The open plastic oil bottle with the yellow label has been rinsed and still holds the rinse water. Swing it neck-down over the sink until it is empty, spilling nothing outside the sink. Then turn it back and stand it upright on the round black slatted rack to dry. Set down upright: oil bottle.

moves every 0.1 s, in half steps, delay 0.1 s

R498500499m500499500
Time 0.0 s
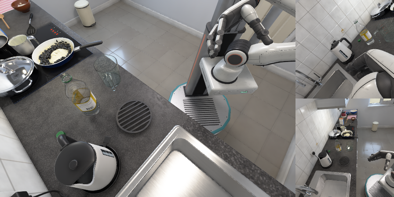C559 R578582352507529405402518499136t521485675i530648677m506649678r482650673l460647646e688599362

R492500500
R482502499502500501500
R461504500504500501500t500503501i500498501r500499500l500499500
R438506500506502502500t500501500i500499500
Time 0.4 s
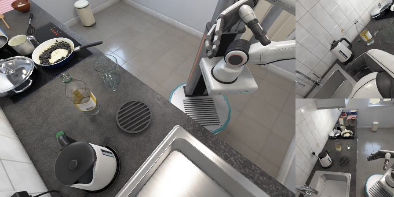C559 R575583352507531405402517498136t521485675i530648677m506648678r482650673l460647646e690597367

R417508501506504502500t500503501i500499500m500499500r500499500
R402508501508504502500t500501500r500499500l500500501
R396508504510506503500t500499500i500504499m500499500
R393506505509506504500t500499500i500504499m500499500r500499500
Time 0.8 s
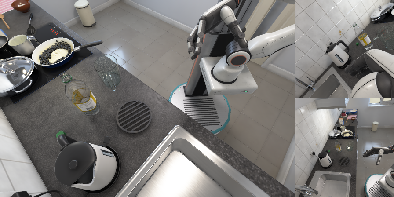C559 R557585353507536407401516499136t521488676i530642679m506648678r482648673l460646646e686582388

R396506504509506504500i500504499l500499501
R396506504509508504500t500501501i500501500m500499500r500499500
R395504506507508504500m500499500
R395504506507506504500t500501500i500501500l500501500
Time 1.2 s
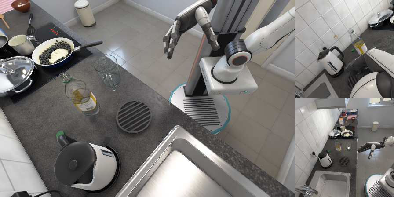C559 R534586354505543410401514502136t521487676i530645678m506647678r482647673l460645647e669566399

R397506506510506503500i501500500m500499500r500499500l500499500
R395506506509506504500t500501500i501500500
R393504505509506504500i500499500m500499500r500499500
R395504506509506504500m500499500r500499500
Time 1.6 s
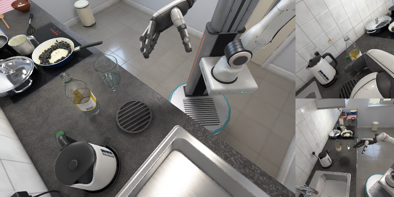C559 R511588356503550413401512504135t522488676i530643679m506646678r482646673l461640650e649556403

R395504506509504504500m500499500
R398504504509504504500t500501500i500506498l499504498
R396504504509506504500t500502501r500499500
R396504504507506504500t500501500m500499500
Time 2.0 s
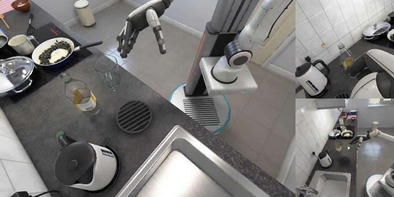C559 R488589357501556417401509506132t522489676i530640680m506645678r482645673l461640650e627552405

R396506504509504506500t500502500i500506498r500499500
R396506502509504506500t500506501i500504499m500499500r500499500
R397508500509506504500t499500500m500499500
R397508500509506504500t500499500i500505498l499502499
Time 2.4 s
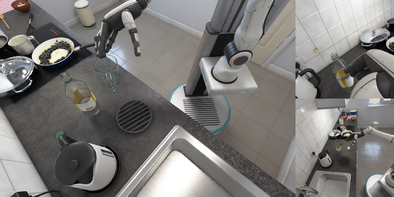C559 R465591358498562422400507508129t522493677i530643679m506644678r482644673l461640649e606553406

R397510498509504506500i500500499r500499500
R396512495509504506500t500504501i500501500m500499500
R401516491507504506500t500501500m500498500r500499500
R404520487507504506500i500503498m500498500r500499500l500502499
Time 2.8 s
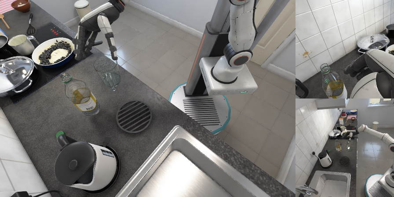C559 R442595358496568427400504509127t521493677i529640679m506643678r482643673l461640650e585560405

R418524481507504506500r500499500
R440526476505504503500i500501499m500499500r500499500l500501499
R462522478503504503500r500499500
R484516483503504505500
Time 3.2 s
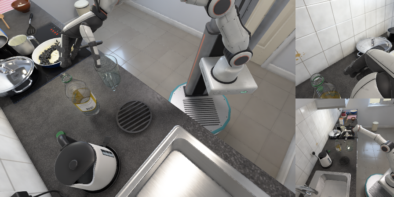C559 R426601354494571430401502510125t521492677i529636680m506641678r482642673l461639650e568571403

R496508491t500501500i501510497m500499500
R501502496t500507501i501507498m500498500
Rt500499500i501505498m500499500
Rt500498499
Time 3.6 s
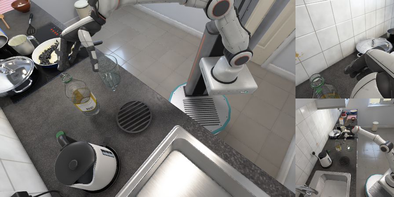C559 R425603353492572431401500512122t521496677i530639680m506640678r482642672l462636651e566572402

Ri500504498m500501500
Rt500499500
hold
R504496499i500507497
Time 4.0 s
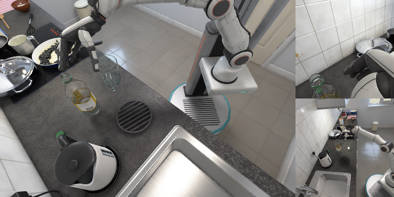C559 R425603353492572431401500512125t521492677i530636680m506641678r482642672l462636651e566572402

Ri500504498
Ri500504498
Ri500505498
Ri500505497
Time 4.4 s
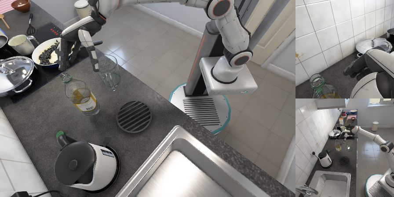C559 R425603353492572431401500512124t521492677i529634681m506641678r482642672l462636651e567572402

R503500497
R501508490i501504498
R498518477
R494536459i500501500
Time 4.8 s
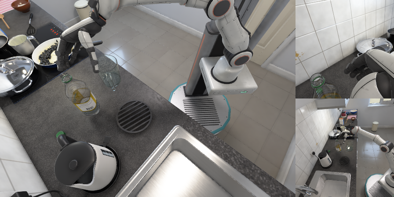C559 R424604351492572431401500512127t521492677i530641678m506641678r482642672l462636651e567572402

R491552446t500502500i500497500m500496500r500496500l499502499
R491560440i500499500m500499500
R492556442t500507501i500497500m500498500r500494500l499501500
R496548451t500503500i500496500m500495500l499501500
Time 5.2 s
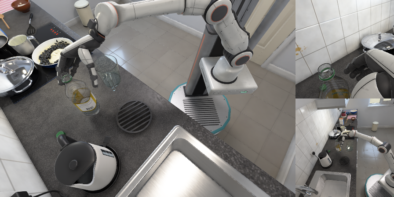C559 R422615340492572431401500511123t521494677i530639678m506639678r483638672l462634652e564574398

R498538462t500506499i500493499r500495500l499498501
R500524475t500501499i500496500m500495500r500495500
R502514486t500503499i500496500m500495500
Rt500502500m500498500
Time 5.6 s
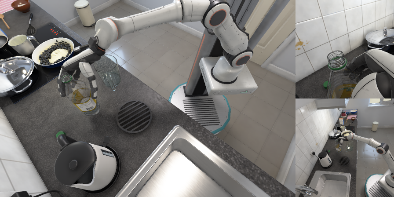C559 R421623332492572431401500512111t522500677i530632678m506633678r483632672l461633653e562577394

Rt500509501i500494500m500498500
Rt500504500i500499500r500497500l500498501
Rt500508500i500497500m500497500r500494500l500495502
Rt500500499i500497500r500497500l500498501
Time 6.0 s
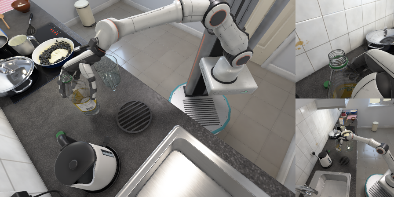C559 R421623332492572431401500512101t522507677i530628678m506630678r483629672l461631653e562577394

Rt500504500i500495500m500495500r500495500l500496501
Rt500504500i500495500m500495500r500495500l500495501
Rt500505500i500495500m500495500r500495500l500496500
Rt500504500i500495500m500495500r500495500l499501499
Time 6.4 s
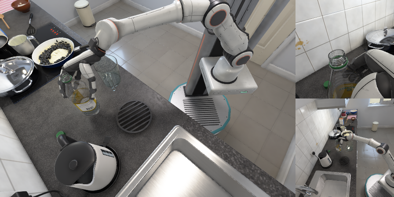C559 R421623332492572431401500512090t522511677i530622678m506624678r483622672l462621657e562577394

Rt500504500i500495500m500495500r500495500l499504498
Rt500505500i500495500m500495500r500495500l499505498
Rt500504500i500495500m500495500r500495500l499505498
Rt500504500i500495500m500495500r500501500l499506498
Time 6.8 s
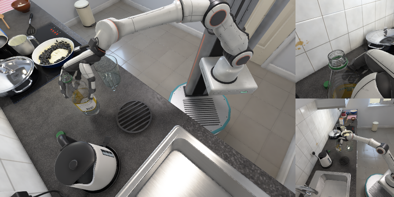C559 R421623332492572431401500512079t522516676i530616678m506618678r483617672l462619657e562577394

Rt499499500i500495500m499500500l499510497
Ri500495500m500501500
Rt500505500i500498500m500498500r500499500
Rt501514499i500496499m500496499
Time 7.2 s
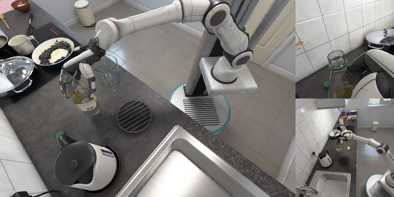C559 R421623332492572431401500512078t521515677i530611678m506617678r483618672l462624656e562577394

Rt501521498i500493499m500494499r500498500l499503499
Ri500491499r500498500
Rt501519498i500489499m500493499r500497500
Rm500492499
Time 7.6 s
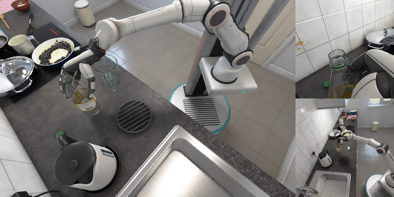C559 R421623332492572431401500512072t522520676i530612678m506616678r483617673l462624656e562577394

hold
Rr500497500
hold
R502492501
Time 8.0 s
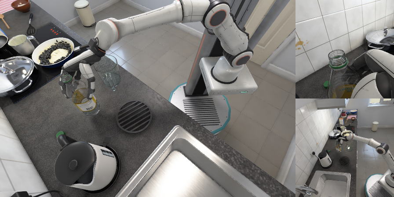C559 R421623332492572431401500512070t522521676i530610678m506615678r483615673l462624656e562577394

R502484499
R507466498
R516448494
R535436486502502501500
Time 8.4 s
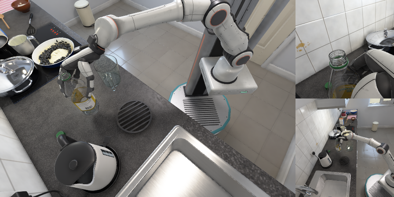C559 R421619331492572431401500512070t522521676i530610678m505614678r483614673l462624656e562576394

R558434476508506502500
R581442466511510505500
R596456459513510505500
R601474454515510504500
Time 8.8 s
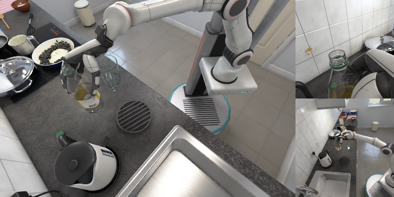C559 R435607326486575435402497518070t522521676i530610678m505614678r483614673l462624656e574567393

R601486454515512504500
R603492455515512504500
R603496455515510504500
R603500453516510502500
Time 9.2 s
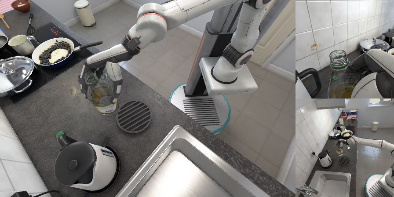C559 R455604316476580445404490527070t522521676i530610678m505614678r483614673l462624656e594558392

R603504453516510502500
R606506451516510502500
R603506455515510504500
R600506456515512504500
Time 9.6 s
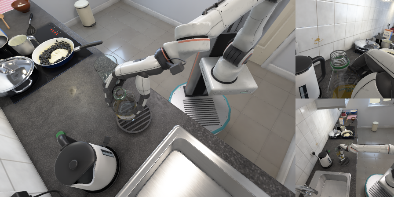C559 R477605306469585457408484535070t522521676i530610678m505614678r483614673l462624656e607554393

R600508456515512504500
R601510454516510502500t499518498r500498500
R599510454516510502500
R597510455516510502500
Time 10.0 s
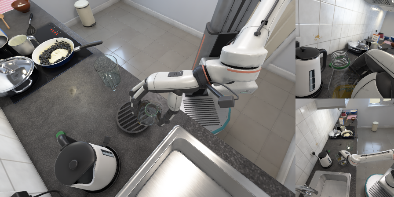C559 R498606297461587469412476542070t522521676i530610678m505614678r482614673l462624656e613553392

R597510455514510502500
R587508461514510502500
R573506467512508501500
R551506478508506500500
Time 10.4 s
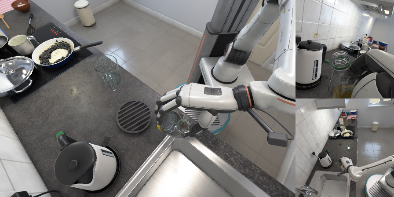C559 R517608288456588481417469547070t522521676i530610678m505615678r482614673l462624656e614555386

R530504487506504500500
R516502494
R507500498
hold
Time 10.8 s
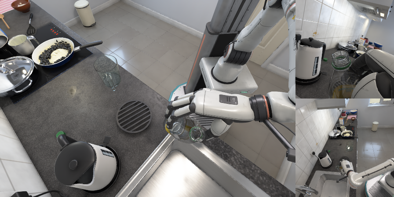C559 R523609285455588485419467548070t522521676i530610678m505615678r482614673l462624656e614556381

hold
hold
hold
hold
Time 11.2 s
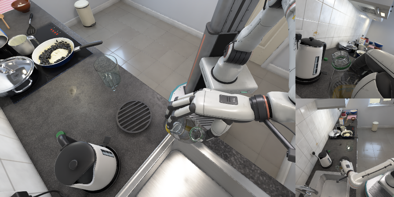C559 R523609285456588485419467548070t522521676i530610678m505615678r482614673l462624656e614556381

R499498504
hold
R499498504
hold
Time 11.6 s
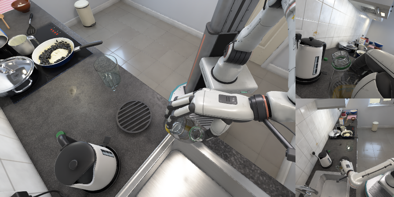C559 R523609286456588485418467548070t522521676i530610678m505615678r482614673l462624656e614556381

hold
R502498501508498502500
R501498498518498503500
R501498496532498504500
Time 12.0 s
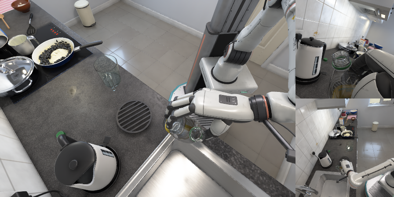C559 R523609286455589488418465546070t522521676i530610678m505615678r482614673l462624656e614556381

R502498492542496505500
R503500490548496506500
R500500492552496507500
R500498492552494507500
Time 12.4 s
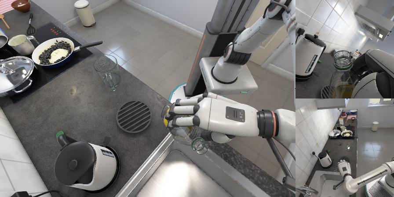C559 R523609285453587516419450530070t522521676i530610678m505615678r482614673l462624656e612560371

R500496494554494506500
R502494494554494506500
R502494494552494507500
R502490494552494507500
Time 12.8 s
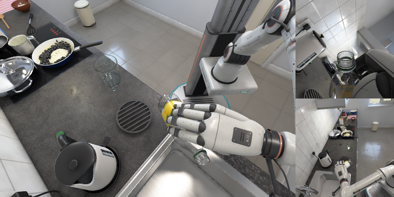C559 R523608285449572546420440505070t522521676i530610678m505615678r482613673l462624656e610566360

R501490496552496507500t500517498i499491499m501494499r500497499
R499488496552496507500
R498488493554494508500
R497490489552494505500
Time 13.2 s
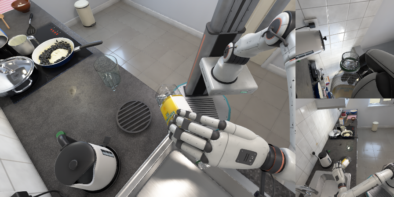C559 R523604285444547568423440478070t522521677i529610678m506615678r482612672l462625656e610571352

R498492485552496505500t500519498i500489499m500493499r500498500
R499492479552496507500
R500494475554494508500
R501496473552494507500
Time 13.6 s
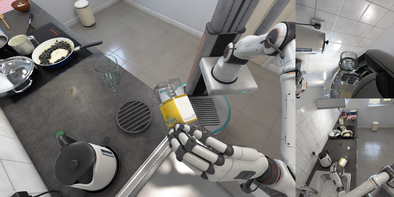C559 R522601281440516579426451454069t523521677i530609678m506614678r482612672l462625656e609576346

R501500471552494505500
R502504468552494505500
R503508466552494505500
R503508464550494507500
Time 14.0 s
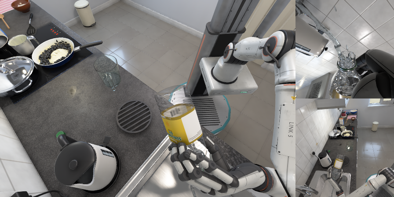C559 R522600273437482576430471435069t523521677i530609678m506614678r482612672l462625656e609580342

R504508462548494506500
R503506466540496504500
R502504476530496504500
R502500486522498502500
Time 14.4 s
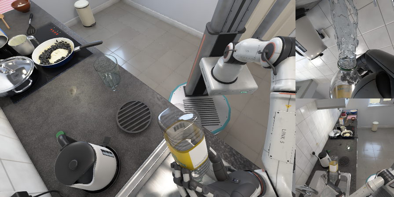C559 R522600264437456563432492427069t523521677i530609678m506614678r482612672l462625656e608583339

R500498492514498502500
hold
hold
R501498502
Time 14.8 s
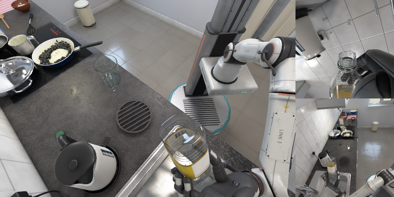C559 R522600262436449558433498425069t523521677i530609678m506614678r482612672l462625656e608583339

hold
hold
hold
hold
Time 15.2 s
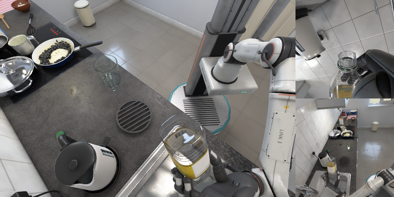C559 R523600262436450558433498425069t523521677i530609678m506614678r482612672l462625656e608583339

hold
hold
hold
hold
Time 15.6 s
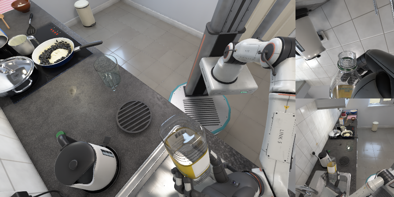C559 R523600262436450558433498425069t523521677i530609678m506614678r482612672l462625656e608583339

hold
hold
hold
hold
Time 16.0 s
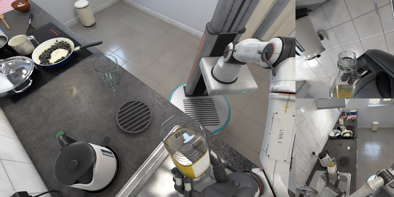C559 R523600262436450558433498425069t523521677i530609678m506614678r482612672l462625656e608583339

hold
hold
hold
hold
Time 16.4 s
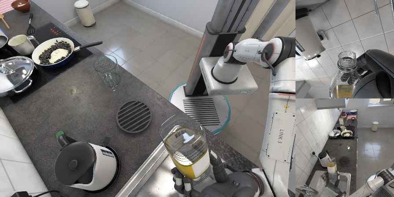C559 R523600262436450558433498425069t523521677i530609678m506614678r482612672l462625656e608583339

hold
hold
hold
hold
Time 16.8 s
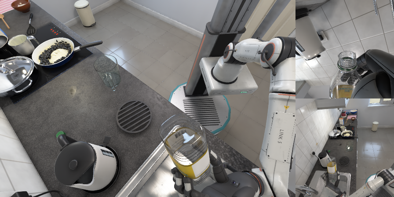C559 R523600262436450558433498425069t523521677i530609678m506614678r482612672l462625655e608583339

hold
hold
hold
hold
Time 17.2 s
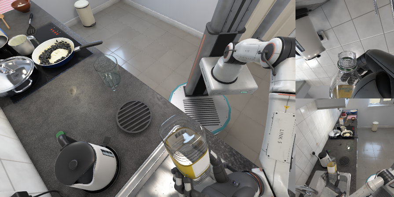C559 R523600262436450558433498425069t523521677i530609678m506614678r482612672l462625655e608583339

hold
hold
hold
hold
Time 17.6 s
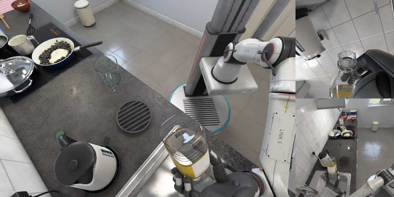C559 R523600262436450558433498425069t523521677i530609678m506614678r482612672l462625655e608583339

hold
hold
hold
hold
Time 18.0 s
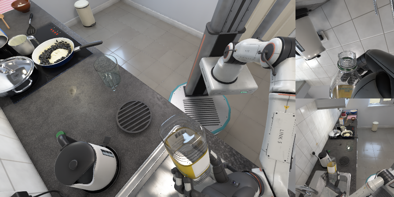C559 R523600262436450558433498425069t523521677i530609678m506614678r482612672l462625655e608583339

hold
hold
hold
hold
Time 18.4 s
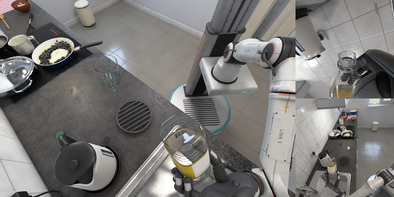C559 R523600262436450558433498425069t523521677i530609678m506614678r482612672l462625655e608583339

hold
hold
hold
hold
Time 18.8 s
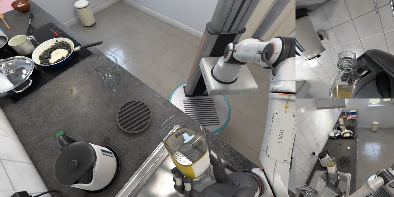C559 R523600262436450558433498425069t523521677i530609678m506614678r482612672l462625655e608583339

hold
hold
hold
hold
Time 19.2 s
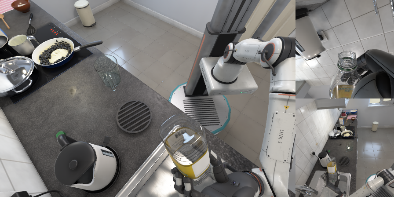C559 R523600262436450558433498425069t523521677i530609678m506614678r482612672l462625655e608583339

hold
hold
hold
hold
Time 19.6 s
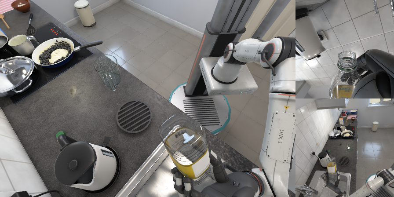C559 R523600262436450558433498425069t523521677i530609678m506614678r482612672l462625655e608583339

hold
hold
hold
hold
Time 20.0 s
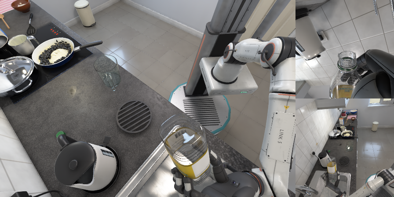C559 R523600262436450558433498425069t523521677i530609678m506614678r482612672l462625655e608583339

hold
hold
hold
hold
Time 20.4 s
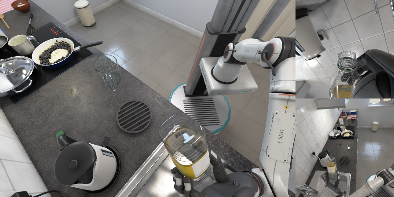C559 R523600262436450558433498425069t523521677i530609678m506614678r482612672l462625655e608583339

hold
hold
hold
hold
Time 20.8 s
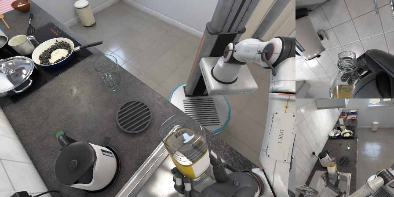C559 R523600262436450558433498425069t523521677i530609678m506614678r482612672l462625655e608583339

R499496502492502498500
R500494500482502497500
R501492498466502497500
R501492498453504496500
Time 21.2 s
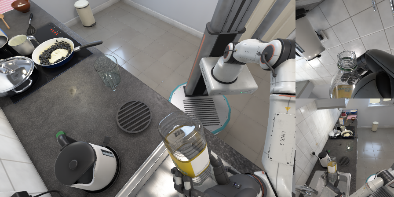C559 R522600262436456563433492427069t523521677i530609678m506614678r482612672l462625655e608584338

R498488499445506496500
R495488505443506495500
R487486511445506496500
R480486520447506496500
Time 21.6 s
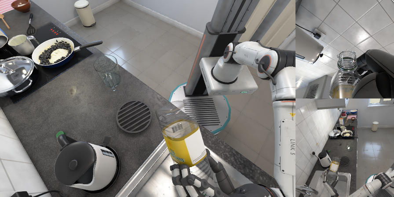C559 R522600263439488578429465439069t523521677i530609678m506614678r482612672l462625655e608590333

R473486532445508496500
R467486539445510496500
R463486546445510496500
R461488548447510496500
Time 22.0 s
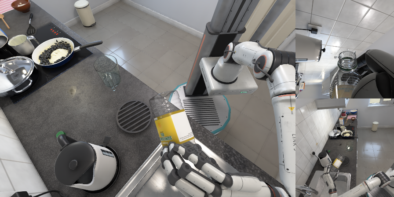C559 R515599270444523580424446463069t523521677i530609678m506614678r482612672l462625655e605591334

R460486551445510496500
R462488552445512496500
R461490554445512496500
R459492553447510496500
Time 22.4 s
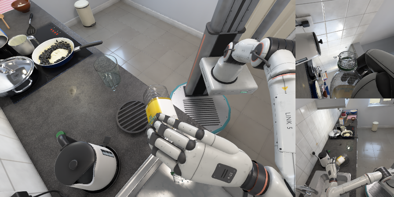C559 R507599280451556567421439494069t523521677i530609678m506614678r482612672l462625655e601584340

R461490554447510496500
R463490554445512496500
R462492556443512495500
R462494556443510495500
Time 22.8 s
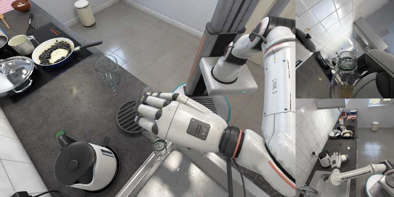C559 R498599291458580543421444525069t523521677i530609678m506614678r482612672l462625655e598574351

R462494558443510495500
R462496558443510495500
R462500558443510497500
R463502561443510497500
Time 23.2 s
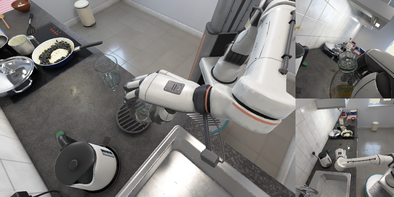C559 R490600301462592509422463551069t523521677i530609678m506614678r482612672l462625655e599564367

R464504559445510498500
R464506557447510498500
R465514555455508498500
R468522550465508499500
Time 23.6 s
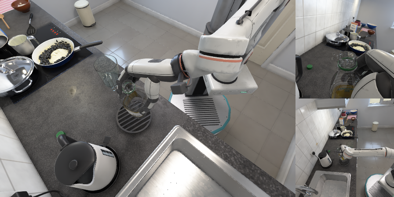C559 R481602311463589473426489567069t523521677i530609678m506614678r482612672l462625655e603557384

R475532539477506500500
R482542528487504501500
R490544516496502501500
R496540509
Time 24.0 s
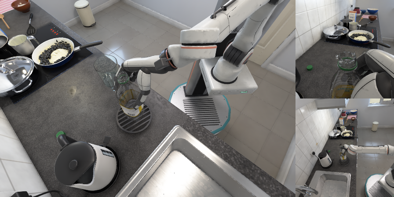C559 R476609318462583460428501570069t523521677i530609678m506614678r482612672l462625655e606555391

R499534504
R501530502
R502524501
R502518501
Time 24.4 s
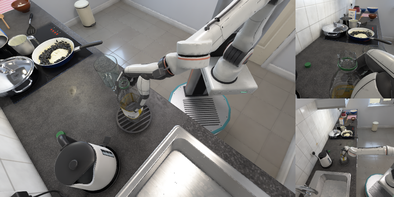C559 R475617319461583461429500570069t523521677i530609678m506614678r482612672l462625655e606555391

R502512501
R503508503
hold
hold
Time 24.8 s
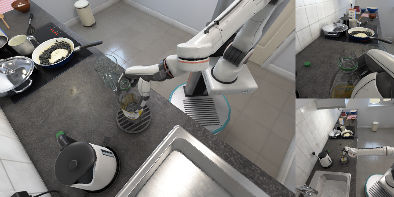C559 R476618319461583461428499570069t523521677i530609678m506614678r482612672l462625655e606555391

R500508500
hold
Rt499515498i500492499m500495499
Rt500505500i500497500m500498500r500499500l500501500
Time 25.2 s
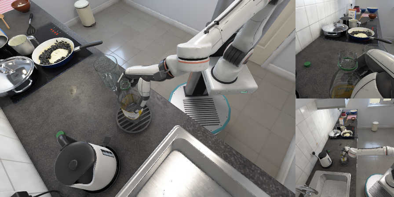C559 R475618319461583461429499570069t523521677i530609678m506614678r482612672l462625655e606555391

Rt500499500i500501500m500501500r500501500
Rt500499500i500502500m500502500r500502500l500501500
Rt499499500i500502500m500502500r500503500l500502499
Rt499499500i500502500m500502500r500503500l500502499
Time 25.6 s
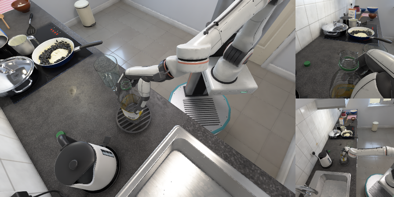C559 R475619319461583461429500570074t524518677i530611678m506616678r482613672l461626655e605555391

Rt499496500i500507500m500505500r500506500l500507498
Rt498489500i500512500m500510500r500510500l499513495
Ri500511500m500509500r500510500l499513495
Rt499494500m500504500l499508497
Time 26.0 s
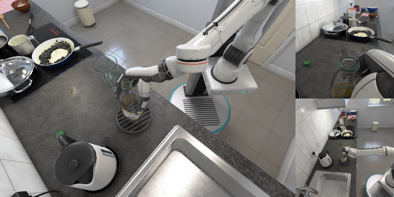C559 R475619319461584461429500570091t522510677i530621678m506624678r482622672l462631653e605555391

Rl499504499
Rl499500500
Rt500497500i499504500m500503500r500503500l499501500
R507496506l500501500
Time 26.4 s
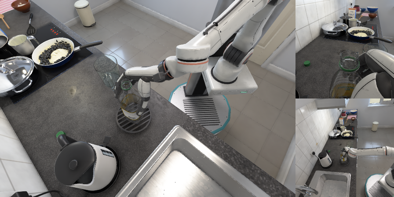C559 R475619319461584461429500570097t521507677i530625678m506626678r482626672l461636651e605555391

R513492512t500497500i500504500m500503500r500503500
R523484523t500497500i500503500m500503500r500503500
R533478533t500496500i500503500m500504500r500504500
R544472547t500496500i500504500m500504500r500504500
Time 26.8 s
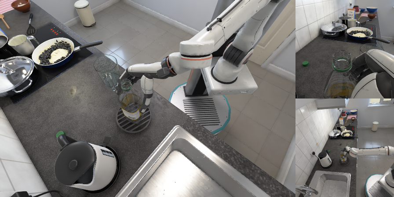C559 R479617322461583461429500570106t521503677i530630678m506630678r482630672l461637651e608554393

R554468555t500497500m500503500r500504500
R557466558t500497500i500504500m500503500r500504500l500501500
R557466560t500497500i500504500m500504500r500504500
R555466560t500496500i500504500m500504500r500504500l500502499
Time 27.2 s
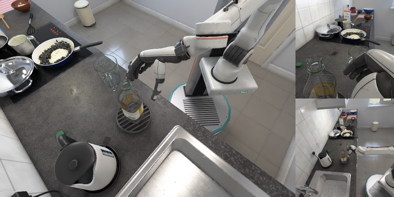C559 R490611334461583460429500570115t521498677i530635678m506634678r482636672l461637651e620552403

R552468555t500497500i500503500m500504500
R539476539t500496500i500503500m500504500r500503500l499505498
R525486523
R512494509
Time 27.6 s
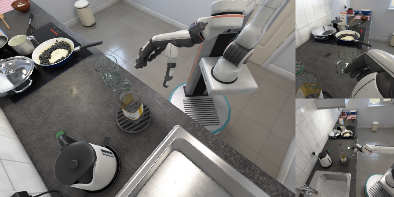C559 R500604344461583460429500570125t521493677i530640678m506640678r482640672l460640650e632553413

R503498503
hold
hold
hold
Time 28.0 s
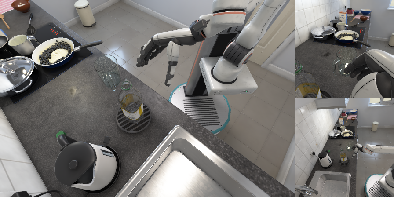C559 R501604345461583461429500570127t521492677i530640678m506640678r482640672l460641649e634553414

hold
R501500498
hold
hold
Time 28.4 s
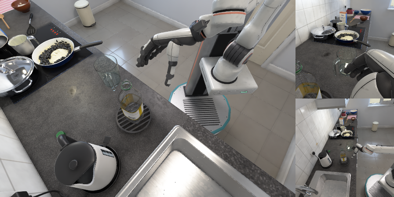C559 R501604345461584461429500570127t521492677i530640678m506640678r482640672l460641649e634553414

hold
hold
hold
hold
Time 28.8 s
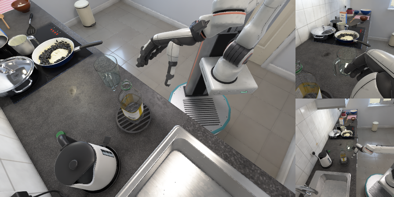C559 R501604345461584461429500570127t521492677i530640678m506640678r482640672l460641649e633553414

hold
hold
hold
hold
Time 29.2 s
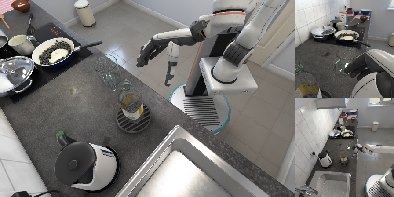C559 R501604345461584461429500570127t521492677i530640678m506640678r482640672l460641649e633553414

hold
hold
hold
hold
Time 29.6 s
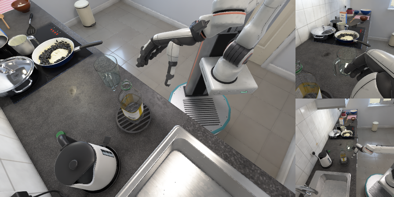C559 R501604345461584461429500570127t521492677i530640678m506640678r482640672l460641649e633553414

hold
hold
hold
hold
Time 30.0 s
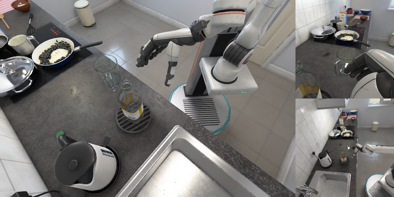C559 R501604345461584461429500570127t521492677i530640678m506640678r482640672l460641649e633553414

done
